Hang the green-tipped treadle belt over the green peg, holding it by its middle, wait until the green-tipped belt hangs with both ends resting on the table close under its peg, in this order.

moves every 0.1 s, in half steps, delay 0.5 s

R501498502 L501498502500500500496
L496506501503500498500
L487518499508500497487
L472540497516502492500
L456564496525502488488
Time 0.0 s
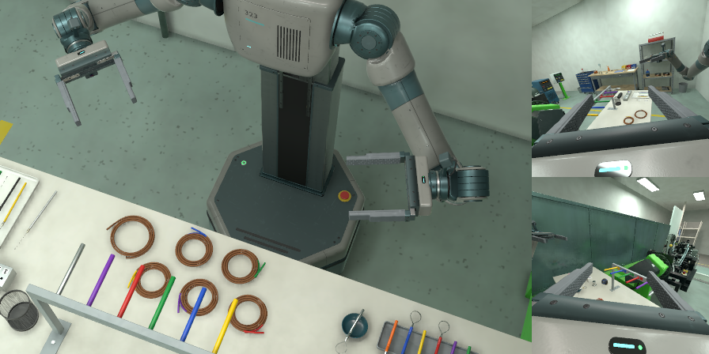C560 R403903523541507409409509460128e369960643 L541901471400507501501503600128e612968515

L439588495534502482500
L426610494539502476487
L417624495543504471500e484514506
L412634499545504467488e479512497
L413638503543504464500e474510493
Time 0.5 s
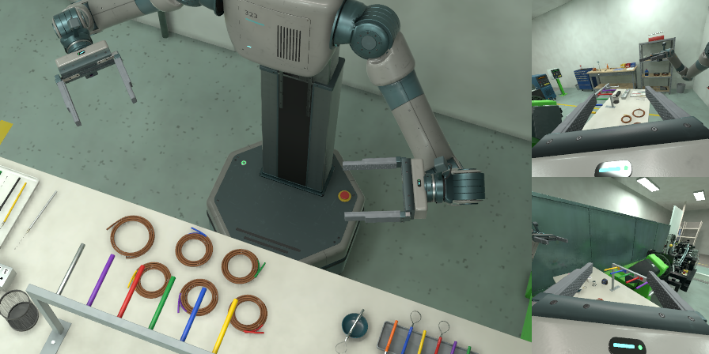C560 R403903523541507409409509460128e368959642 L538905470400510502501497600103e612969515

L413640507541502461487e472508487
L416640511540502459500e467506483
L416642515536502457488e461504478
L418642518534502453500e454504475
L421642522531502453487e448504472
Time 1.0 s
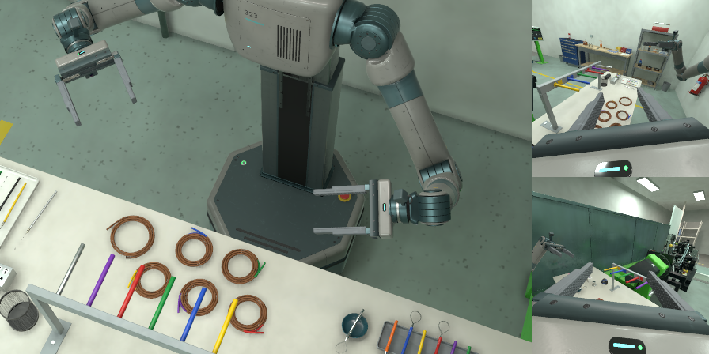C560 R403903523541507409409509460128e368959642 L522929469404526510501468595078e609972517

L425642524527502451500e439504471
L428644526523502448490e432504471
R502498503 L432644528519500446500e425504471
L436644531517500443500e418504471
L440644533514500442500e412504472
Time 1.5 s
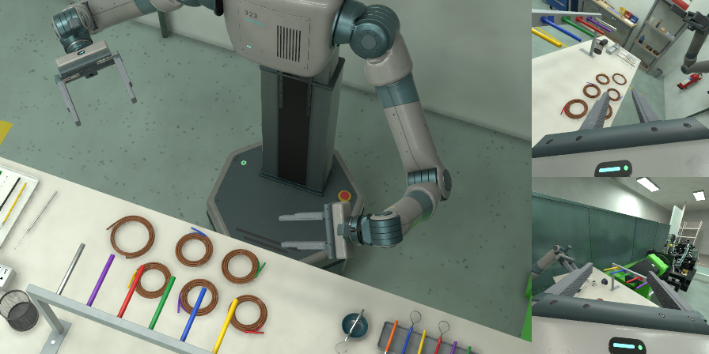C560 R403903523541507409409509460128e368959642 L504959471416549522489445583041e602974514

L442642532509500441500e416492465
L451632531504500445500e424484462
L461616524500500450500
L473592518497500459500
L483566514497500471500
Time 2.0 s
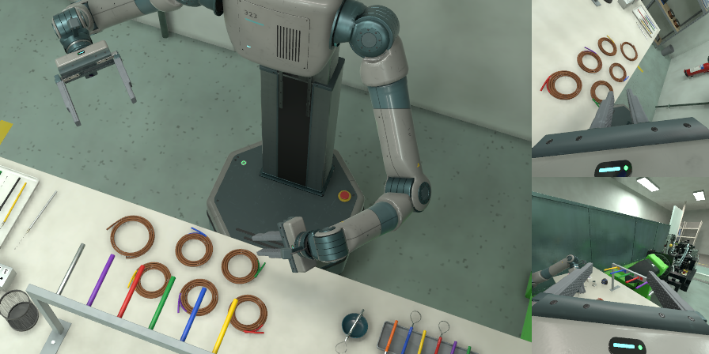C560 R403903523541507409409509460128e369959643 L489989476439572533468439573030e588975508

L491540508497500481500
hold
hold
L501500502
hold
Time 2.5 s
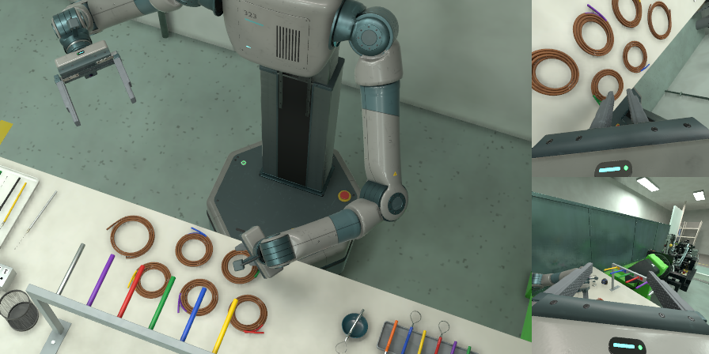C560 R403903523541507409409509460128e368960643 L480999481468588536449452571030e572973502

hold
hold
hold
hold
L504496502
hold
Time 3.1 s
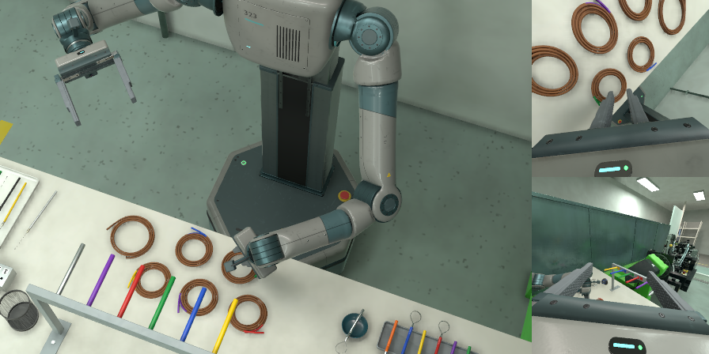C560 R403903523541507409409509460128e368960643 L479999482474590535446456572030e568973502

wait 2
L497510507500500500479
L491522511
L483536518
L478544522
L480544523
L482542519
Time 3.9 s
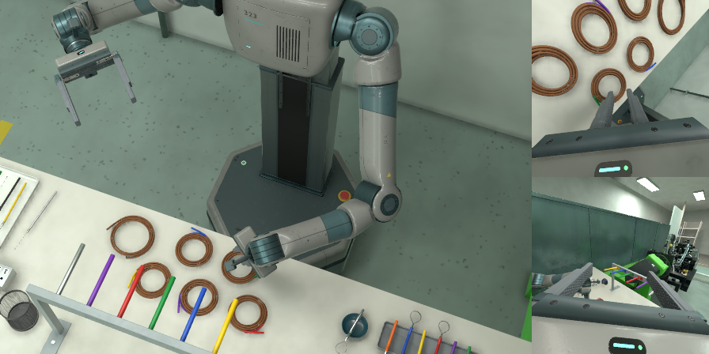C560 R403903523541507409409509460128e368960643 L479999482474590535446456572030e568973502

L487534516
L490528514
L493524512
L495520511
L497514507
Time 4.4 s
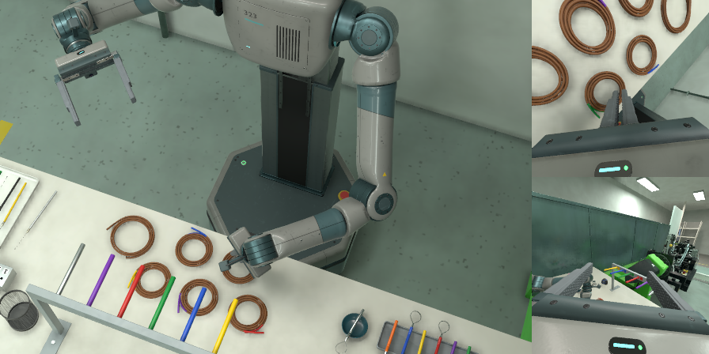C560 R403903523541507409409509460128e368960643 L475999486474590535446456572008e566975504

hold
L499508506499500503492
hold
hold
L501508504500500500500
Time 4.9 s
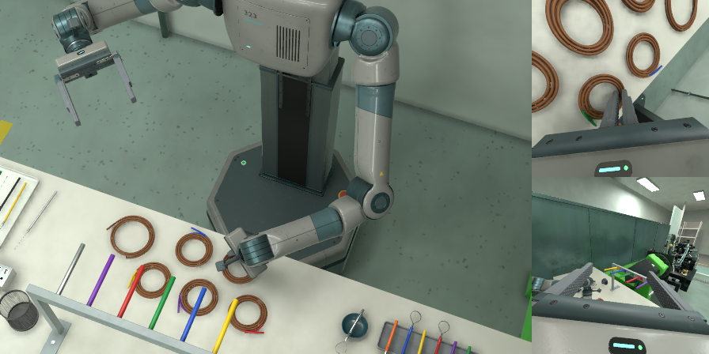C560 R403903523541507409409509460128e368959643 L473999488474590535446456572008e564977506

hold
hold
hold
L502490503
L504472499e502500499
L505446497499496503500
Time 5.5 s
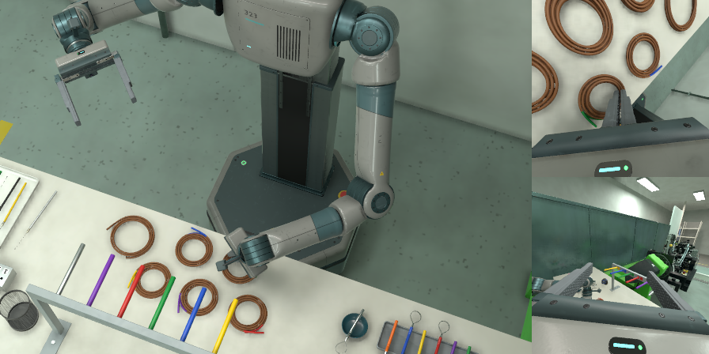C560 R403903523541507409409509460128e369960643 L473999488474590535446456572004e564977507

L507420493501492502500
L510392493501484502500
L507368493501476502500e521460459
R504498502 L504346492504470502500e534438439
L504334492504466502500e534424429
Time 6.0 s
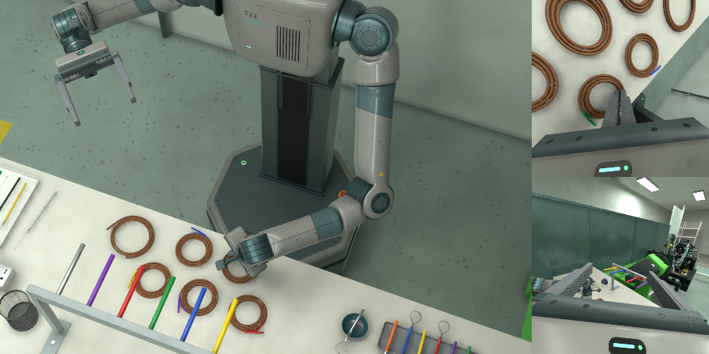C560 R403904523541507409409509460128e368960643 L473999488474590535446456572004e564977506

L504330495505464504500e534412424
L502328496505462504500e520418433
L498326494506456508500e517422443
L494324492506450513500e520422448
L491324489508444516500e515428454
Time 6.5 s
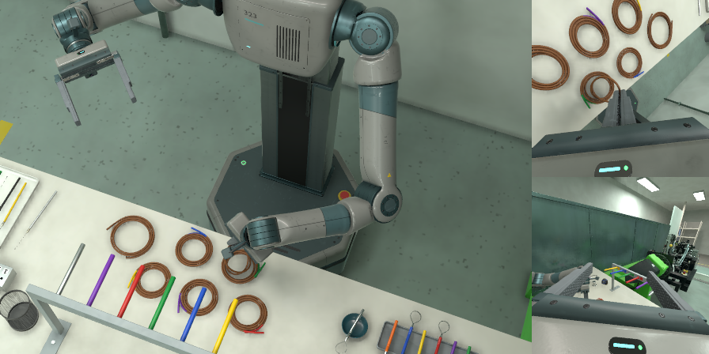C560 R403903523541507409409509460128e368959643 L473999486468590531436455563004e568972501

L489324491508440519500
L486324490508440519500
L483324489506440520500
L481324486504442521500e476410453
L480324485501442523500e478394452
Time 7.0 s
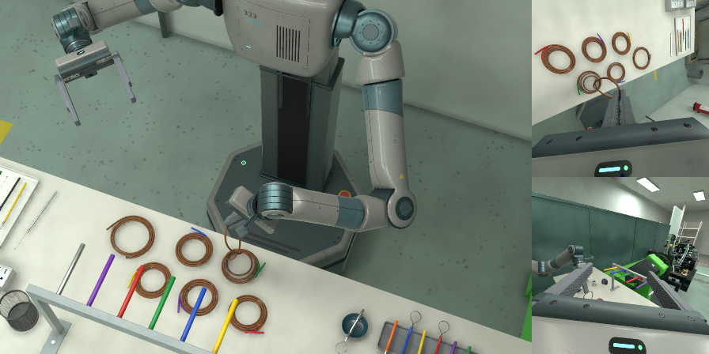C560 R403903523541507409409509460128e369960643 L473969484455587521423450539004e574955487

L480324485498444523500e471384452
L480324485497444524500e473366456
L477324484497444524500e466358460
L476322482494444523500e471332467
L476324482493446522500e458332477
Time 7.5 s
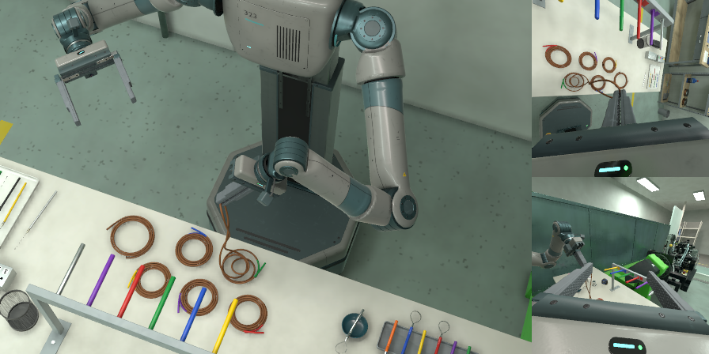C560 R403903523541507409409509460128e369960643 L469933481439579501421439503004e572940478

L475324481490448521500e443336490
L475324481489450519500
L475324481488450518500e437336513
L474326479487450516500e454318528
L473326477487450516500e472304545
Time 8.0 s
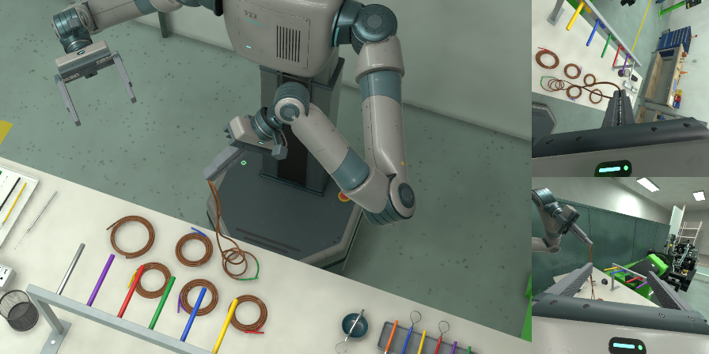C560 R403903523541507409409509460128e369960643 L464897477432568472436427475004e566912469

L470326477486454514500e478304561
L468326473486456514500e462328569
L466332470484458513500e441356573
L459342465483458511500e426382576
L449372457487464509500
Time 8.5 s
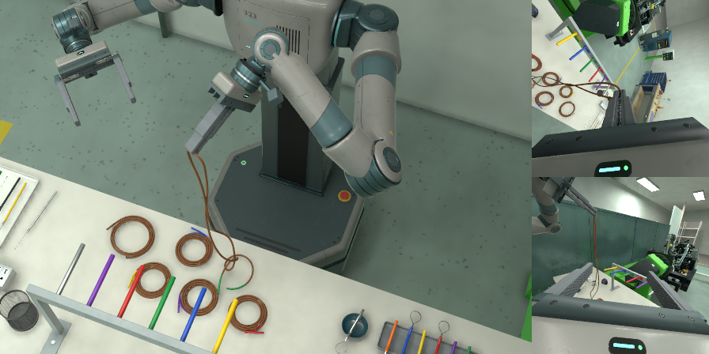C560 R403904523541507409409509460128e369960643 L457862472440557444457418462004e554877470

L442406452490470507500
L447442456491478504500
L459466465492486503500
L478484478
L492494488498496501500
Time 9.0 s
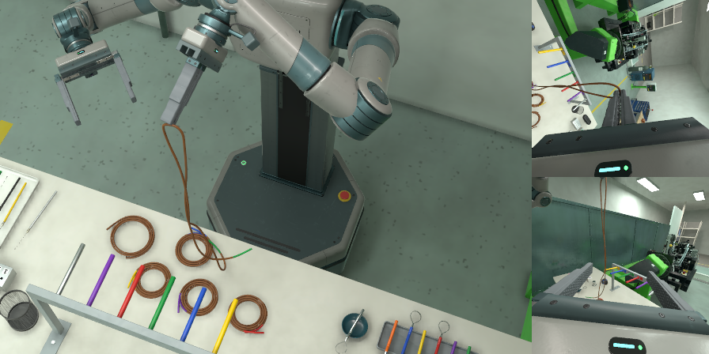C560 R403903523541507409409509460128e369960643 L449827466457547423477412459004e544842483

hold
L503498501500500500500
L502498503
hold
hold
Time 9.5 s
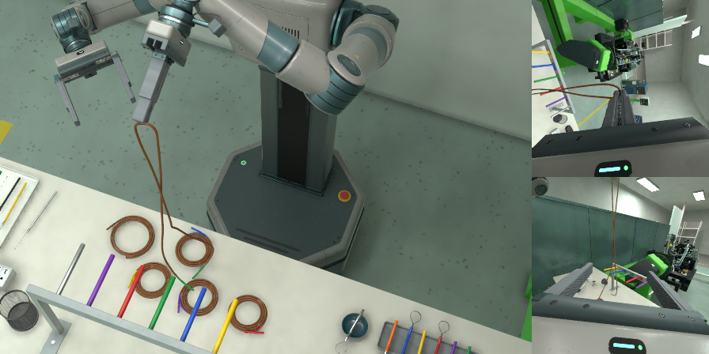C560 R403903523541507409409509460128e368959642 L439817459467542416484409461004e531833493

hold
hold
hold
hold
hold
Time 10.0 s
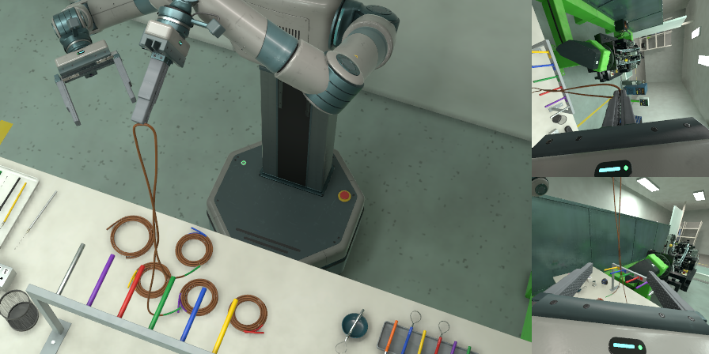C560 R403903523541507409409509460128e368959643 L439817458467542416485409461004e531833493

hold
hold
hold
hold
hold
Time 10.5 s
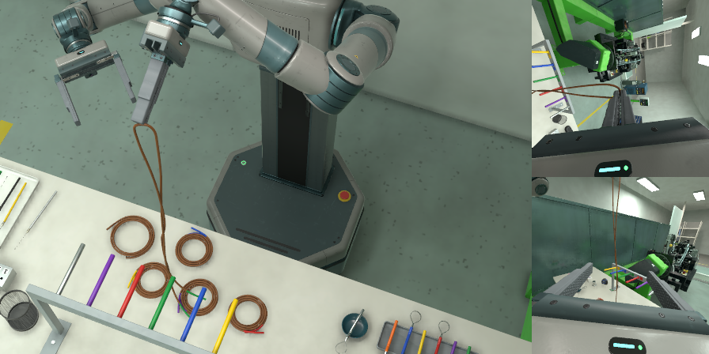C560 R403903523541507409409509460128e368959643 L439817458467542416484409461004e531833493

hold
hold
hold
hold
hold
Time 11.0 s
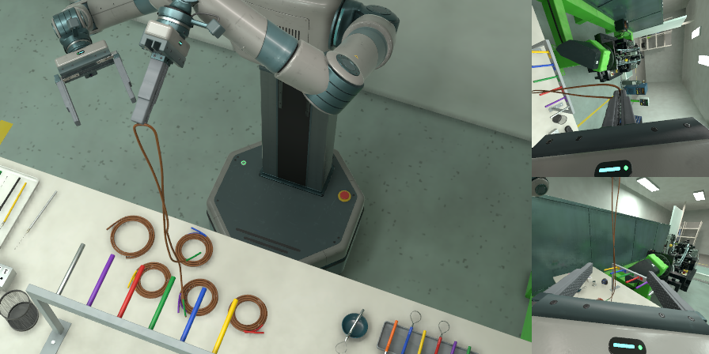C560 R403903523541507409409509460128e368959643 L439817458467542416484409461004e531833493

hold
hold
hold
hold
hold
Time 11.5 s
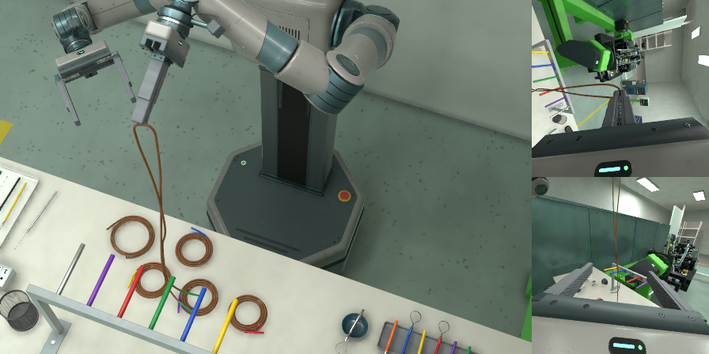C560 R403903523541507409409509460128e368959643 L439817458467542416484409461004e531833493

hold
hold
hold
hold
hold
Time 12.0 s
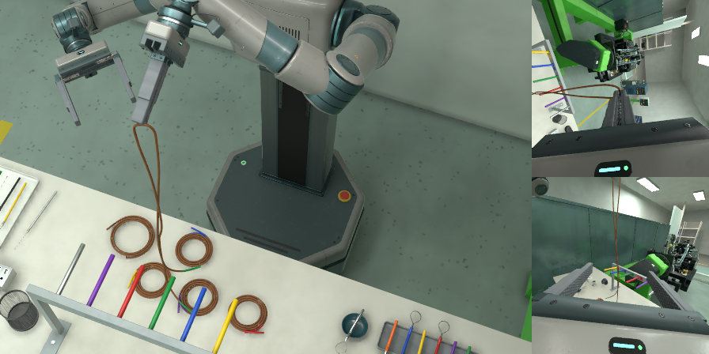C560 R403903523541507409409509460128e368959643 L439817458467542416484409461004e531833493

hold
hold
hold
hold
hold
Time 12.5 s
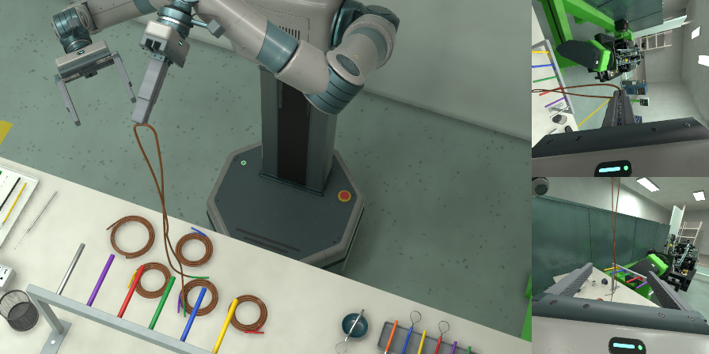C560 R403903523541507409409509460128e368959643 L439817458467542416484409461004e531833493

hold
hold
hold
hold
hold
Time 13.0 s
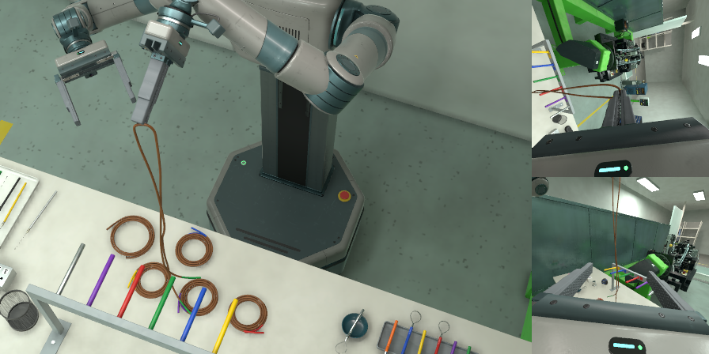C560 R403903523541507409409509460128e368959643 L439817458467542416484409461004e531833493

hold
hold
hold
hold
hold
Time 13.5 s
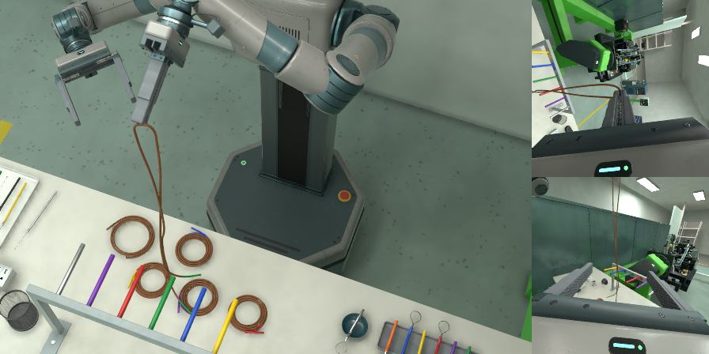C560 R403903523541507409409509460128e368959643 L439817458467542416484409461004e531833493

hold
hold
hold
hold
hold
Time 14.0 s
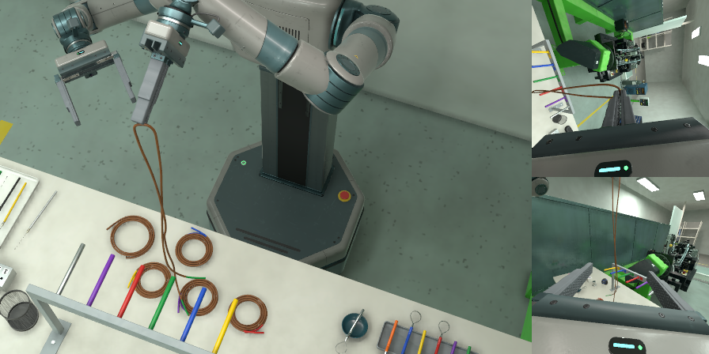C560 R403903523541507409409509460128e368959643 L439817458467542416484409461004e531833493

hold
hold
hold
hold
hold
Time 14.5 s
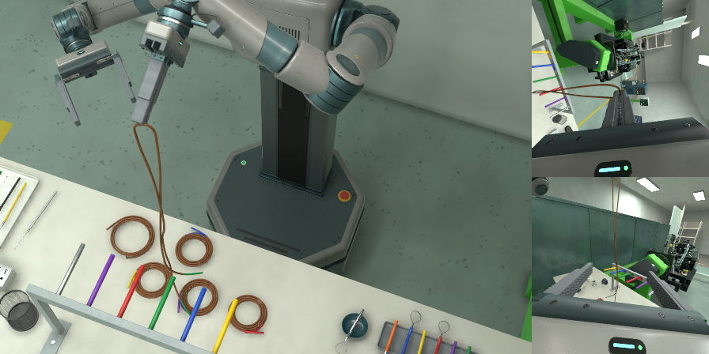C560 R403903523541507409409509460128e368959643 L439817458467542416484409461004e531833493

hold
hold
hold
hold
hold
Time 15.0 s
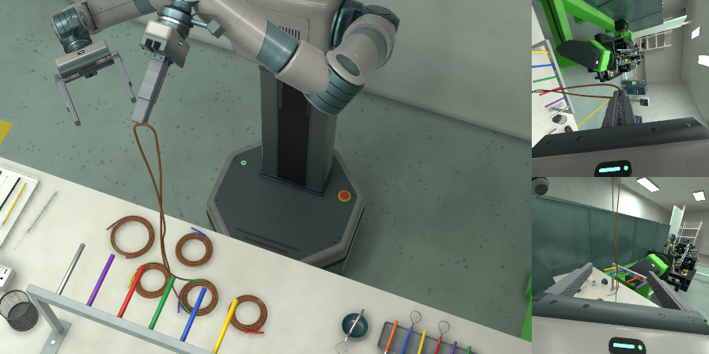C560 R403903523541507409409509460128e368959643 L439817458467542416484409461004e531833493

hold
hold
hold
hold
hold
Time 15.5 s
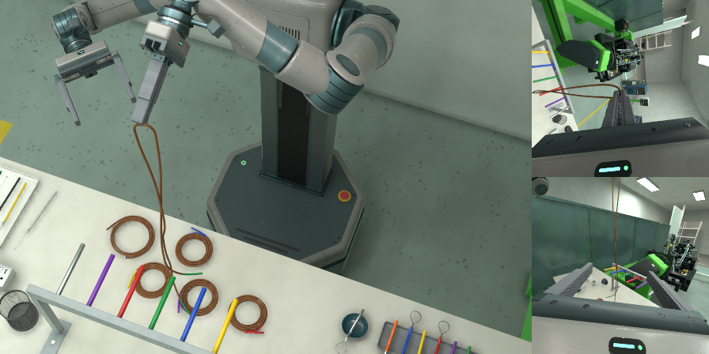C560 R403903523541507409409509460128e368959643 L439817458467542416484409461004e531833493

hold
hold
hold
hold
hold
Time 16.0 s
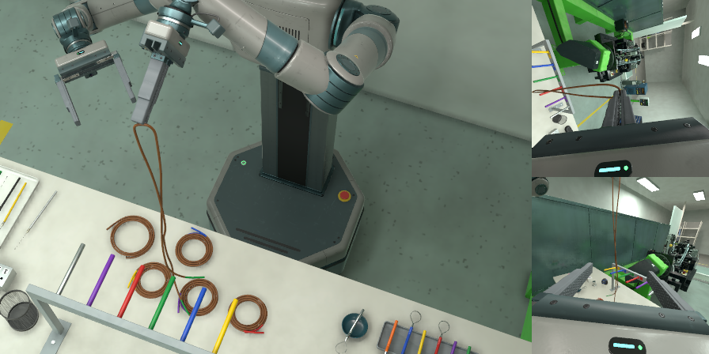C560 R403903523541507409409509460128e368959643 L439817458467542416484409461004e531833493

hold
hold
L498500487
L492502470
L483504446502500499500
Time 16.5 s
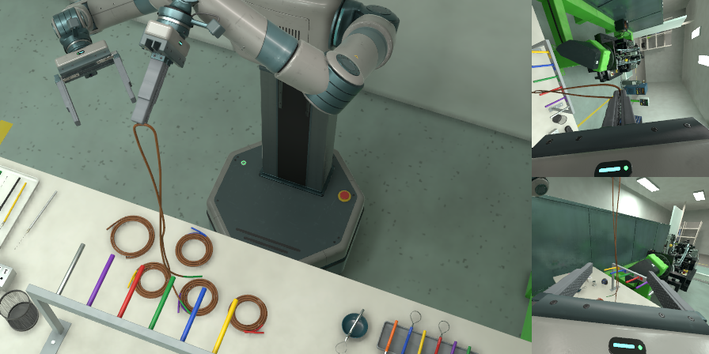C560 R403903523541507409409509460128e368959643 L439817458467542416484409461004e531833493

L475506427
L472508415
L470508412501500502500
L470508412501500502500
L471510414502500499500
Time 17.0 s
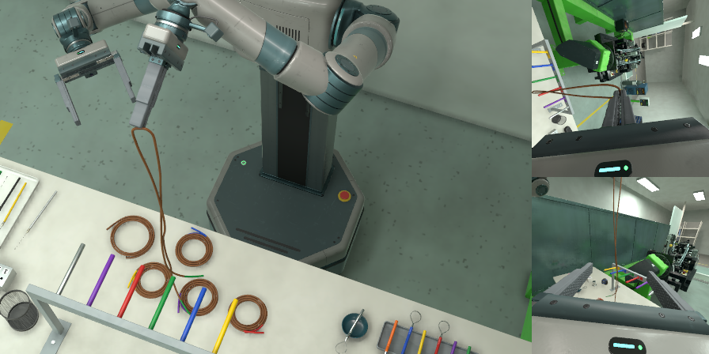C560 R403903523541507409409509460128e368959643 L438817455467542416484409461004e530833493

L474522419502500499500
L477542426503500498500
L483574446509500496500
L492602467514500496500
L498624487518500495500
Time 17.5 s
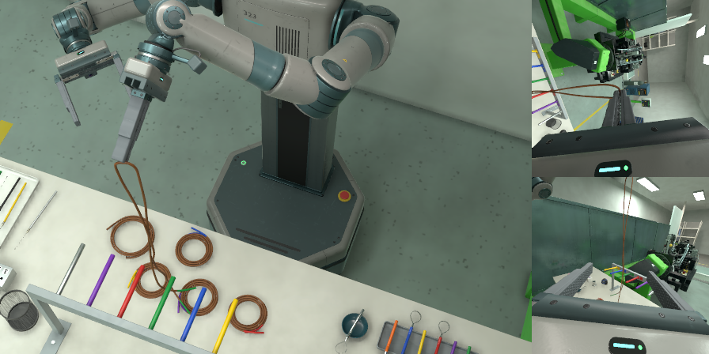C560 R403903523541507409409509460128e368959643 L431820438467545417484411458004e525837493

L504632499520500494500
L506636506522500493500
L507636507521500491500
L506636506519500492500
L506636506519500492500
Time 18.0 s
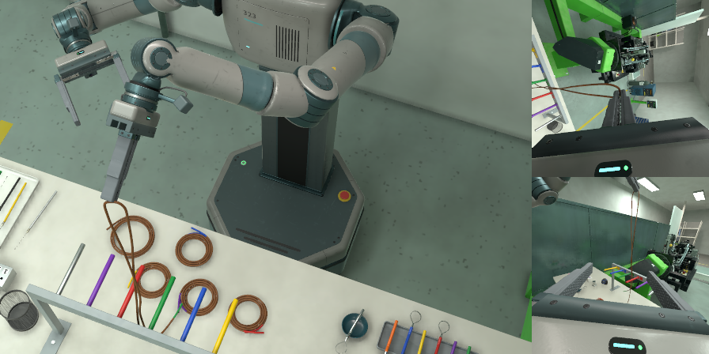C560 R403903523541507409409509460128e368959643 L426833425469550419482414453004e519843492

L506638506519500492500
L506638506519500492500
L504636507519500492500
L504634507517500493500
L504634507518500495500
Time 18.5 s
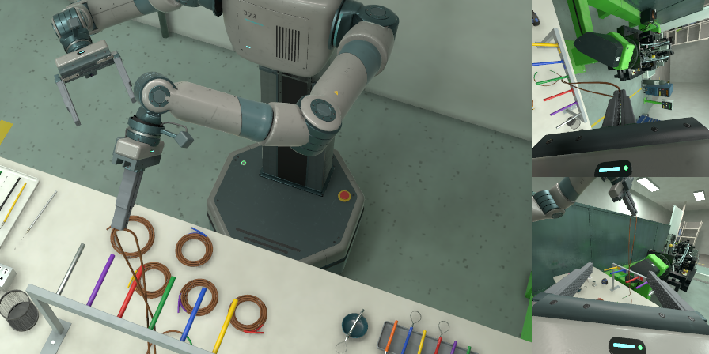C560 R403903523541507409409509460128e368959643 L426861426472562427477422442004e521856484

L506634506518500495500
L509634511520500494500
L512630521519500492500
L517618537516500494500
L523602552513500494500
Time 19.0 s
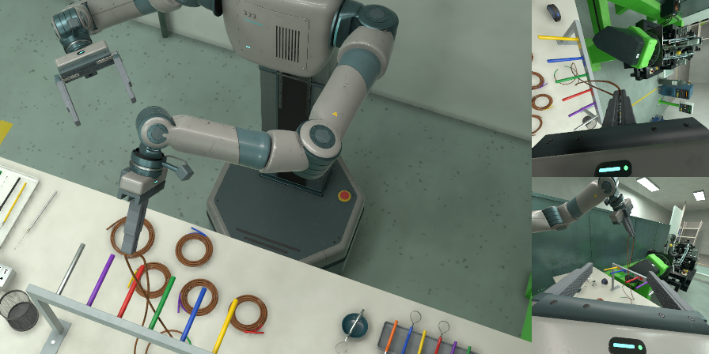C560 R403903523541507409409509460128e368959643 L427890426475573436473431432004e522871478

L528582568509500496500
L532568577509500496500
L536558582508500497500e525534491
L538554585508500497500e522534493
L541552579508500497500e526532492
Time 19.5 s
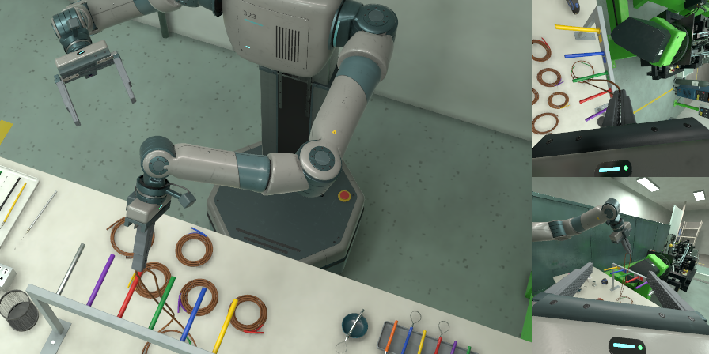C560 R403903523541507409409509460128e368959643 L428917430479581445471441424004e523886475

L545552566508500497500e524536493
L547554541508500497500
L550552517
L546546500
L540538492503500498500
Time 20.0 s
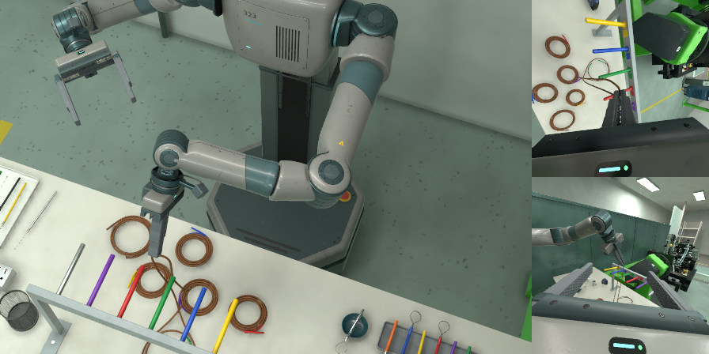C560 R403903523541507409409509460128e369959643 L434931446480584450470446422004e529896473

L526524495
L515510497
L506502501
hold
hold
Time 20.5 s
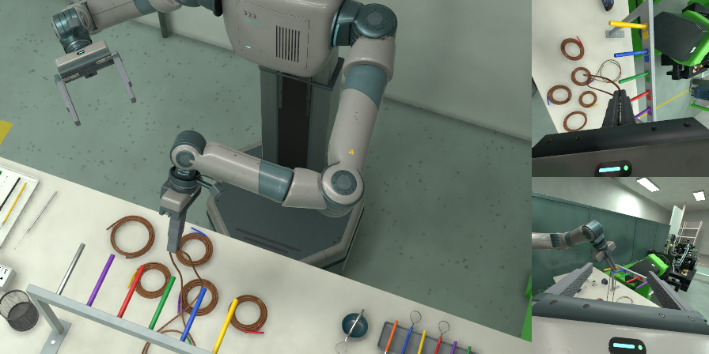C560 R403903523541507409409509460128e368960643 L443942452481586453469449420004e537903471

hold
hold
hold
hold
L504498502
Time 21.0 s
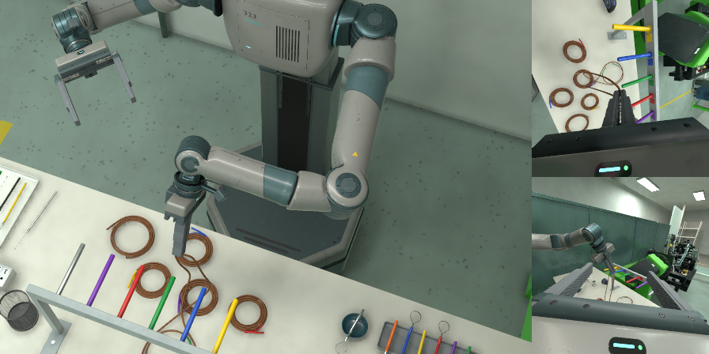C560 R403903523541507409409509460128e368960643 L445944451482587454468450419004e539905471

hold
hold
hold
hold
hold
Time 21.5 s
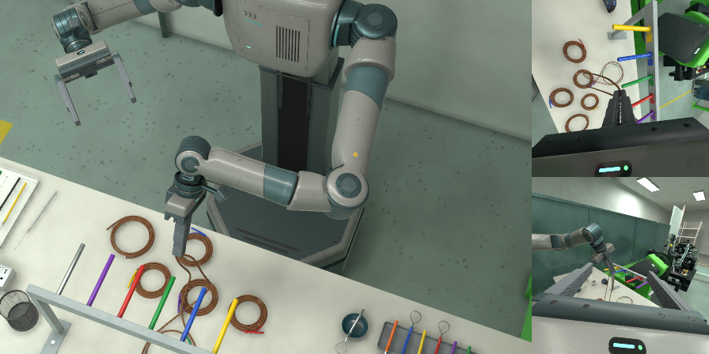C560 R403903523541507409409509460128e368960643 L445944451482587454468450419004e539905471

hold
hold
hold
L494502492
L484508480
L472514461503500501500
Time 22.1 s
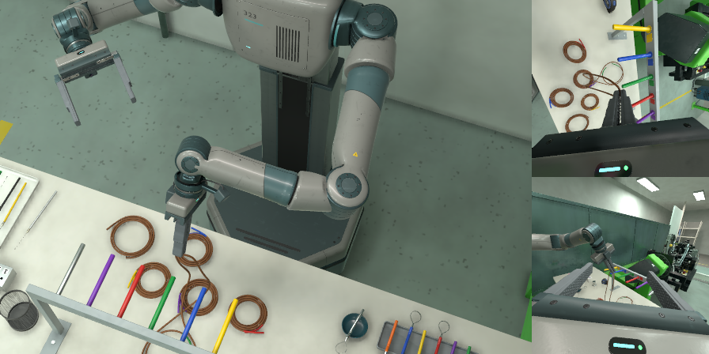C560 R403903523541507409409509460128e368960643 L445944451482587454468450419004e540905471

L464518447
L467516436503500501500
L469512429503500501500
L473508427502500499500
L476506425502500499500
L478506428
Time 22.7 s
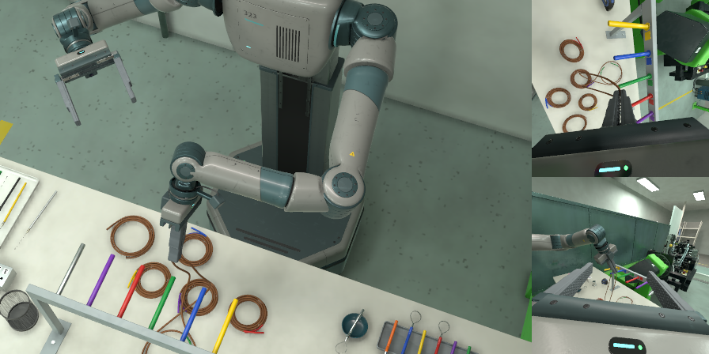C560 R403903523541507409409509460128e368960643 L442946447482587455468451419004e537906471

L483508432501500502500
L495512446501500502500
L507516459
L518520476500500500500
L525524483502500499500
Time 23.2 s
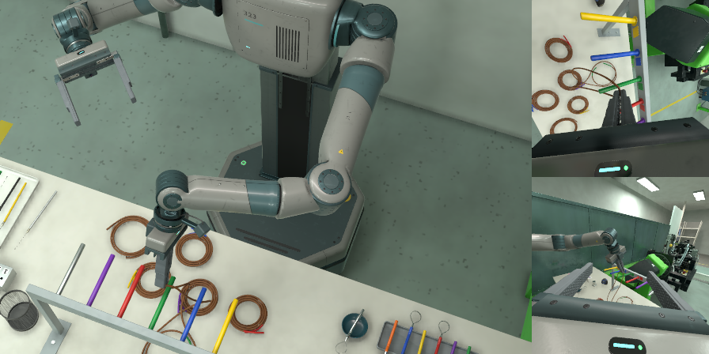C560 R403903523541507409409509460128e368960643 L435949432484589457468454417004e530905473

L527524489
L526522492
L519514497
L512506499
hold
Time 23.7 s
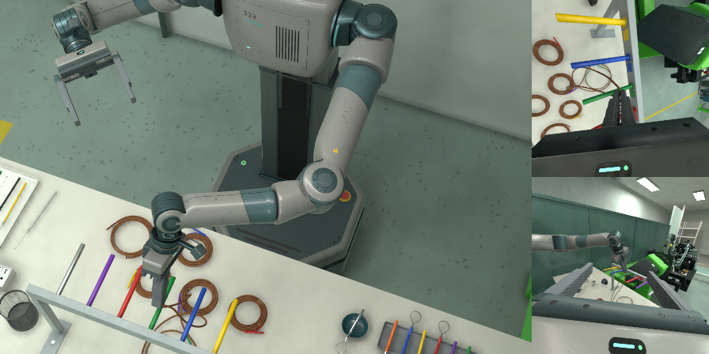C560 R403903523541507409409509460128e368960643 L435953422484589458468455417004e527905474

hold
hold
hold
hold
hold
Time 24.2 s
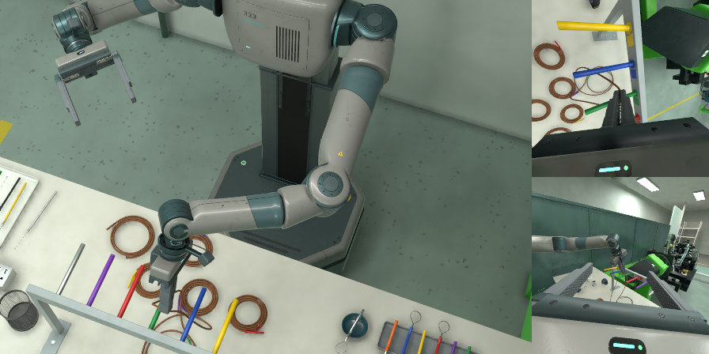C560 R403903523541507409409509460128e368960643 L438957421484590459468456416004e530908473

hold
hold
hold
hold
hold
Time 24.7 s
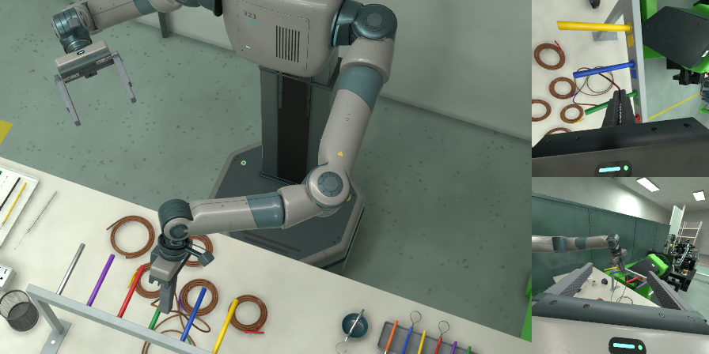C560 R403903523541507409409509460128e368960643 L438957421484590459467456416004e530908473

hold
L503498501500500500514
hold
hold
hold
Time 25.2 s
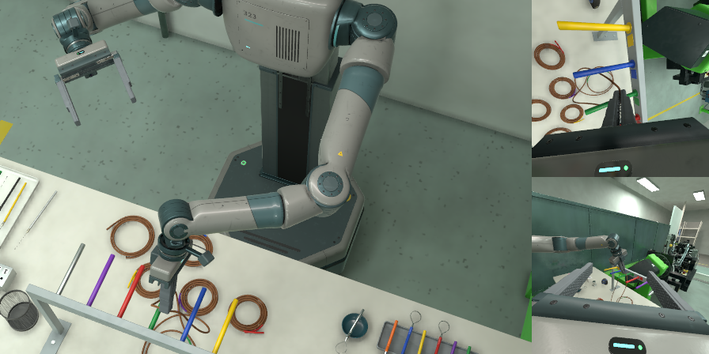C560 R403903523541507409409509460128e368960643 L438957421484590459467456416004e530908473

hold
L504486507
L508470512500500500507
L513446523
L516430535500500500532
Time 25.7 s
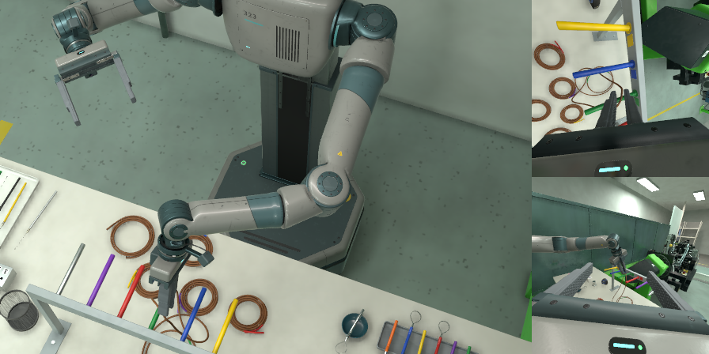C560 R403903523541507409409509460128e368960643 L438957421484590459467456416018e530908474

L523418557
L532414577500500500535
L538410593
L545408603502500499530e532458491
L543412604e523456492
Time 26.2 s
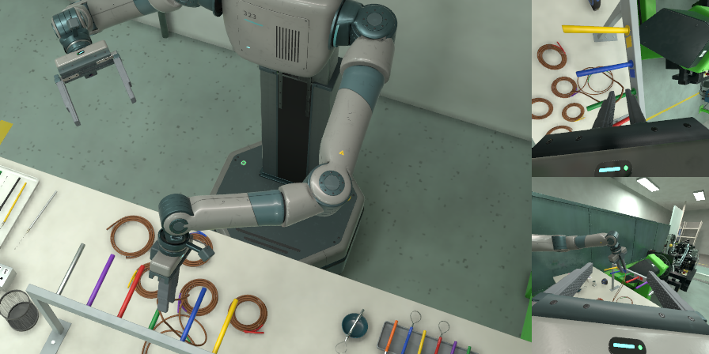C560 R403903523541507409409509460128e368960643 L439951423484590459467456416040e531906473

L541416598502500499511e517458496
L536432582e511464498
L527448562
L518466541
hold
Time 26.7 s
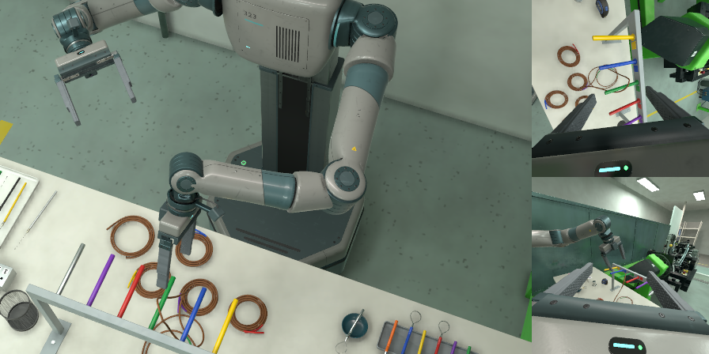C560 R403903523541507409409509460128e368960643 L445934439483589458467455417117e537899471

hold
hold
hold
hold
hold
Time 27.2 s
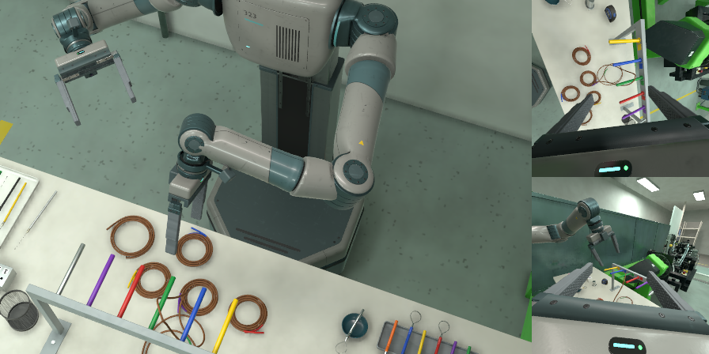C560 R403903523541507409409509460128e368960643 L450922453484590458468455417128e540891470

hold
hold
hold
hold
hold
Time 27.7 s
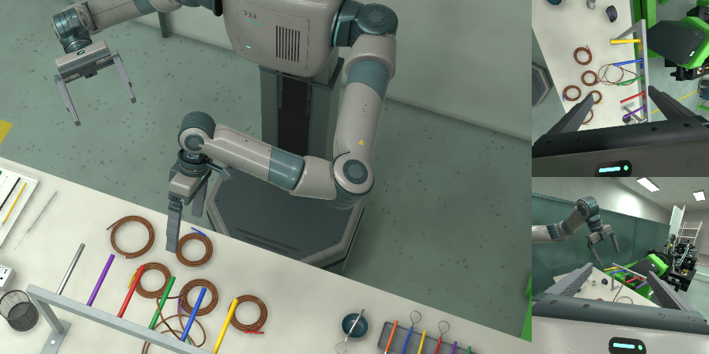C560 R403903523541507409409509460128e369960643 L451922453484590459467456416128e540891470

hold
hold
hold
hold
hold
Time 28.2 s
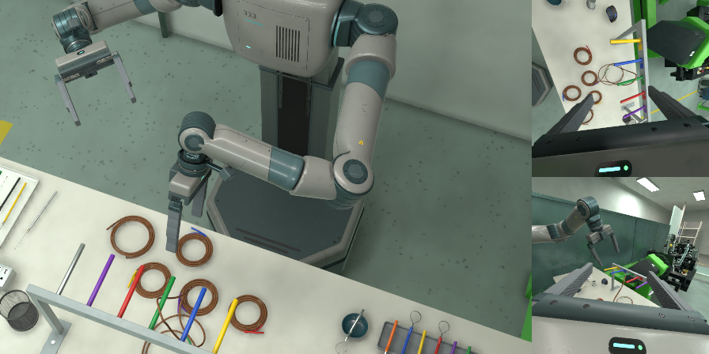C560 R403903523541507409409509460128e369960643 L451922453484590459467456416128e540891470

hold
hold
hold
hold
hold
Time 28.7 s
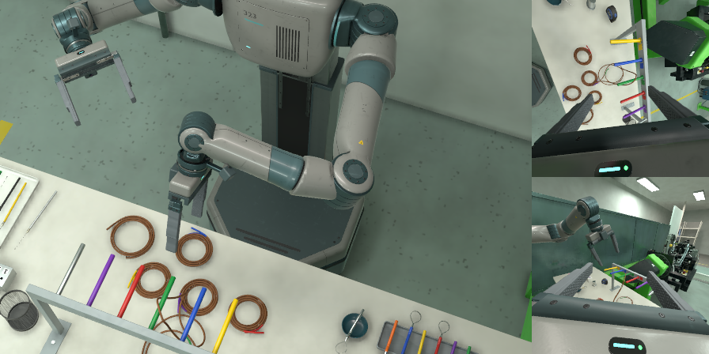C560 R403903523541507409409509460128e369960643 L451922453484590459467456416128e540891470

hold
hold
hold
hold
hold
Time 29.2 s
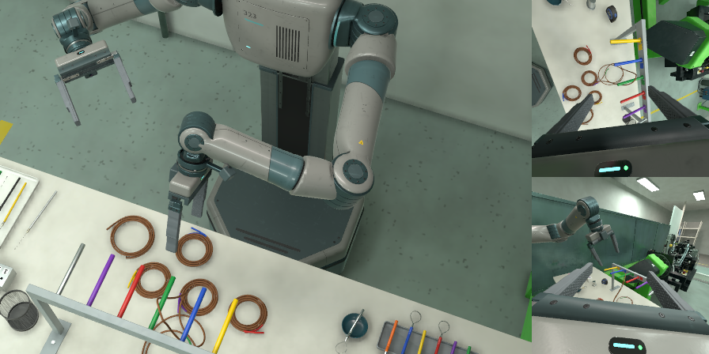C560 R403903523541507409409509460128e369960643 L451922453484590459467456416128e540891470

hold
hold
hold
hold
hold
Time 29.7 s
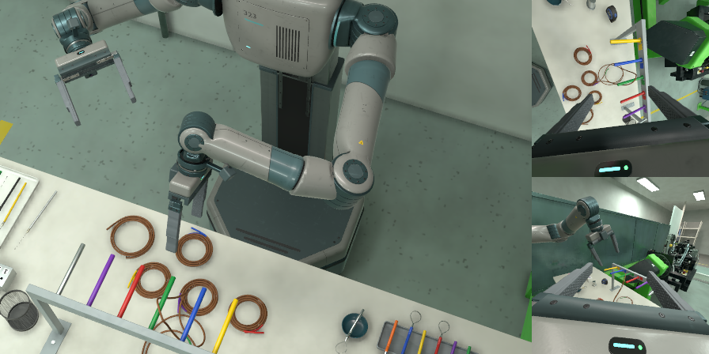C560 R403903523541507409409509460128e369960643 L451922453484590459467456416128e540891470

hold
hold
hold
hold
hold
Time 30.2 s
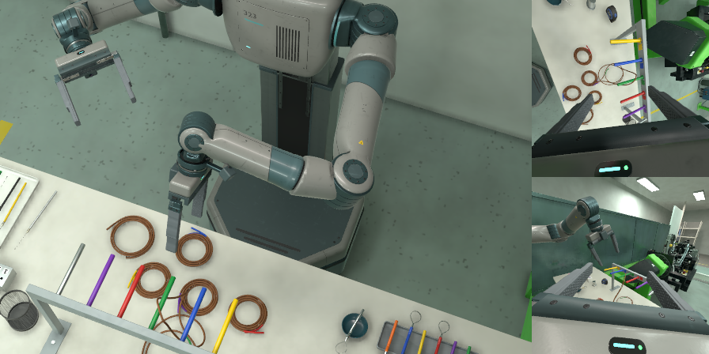C560 R403903523541507409409509460128e369960643 L451922453484590459467456416128e540891470

done
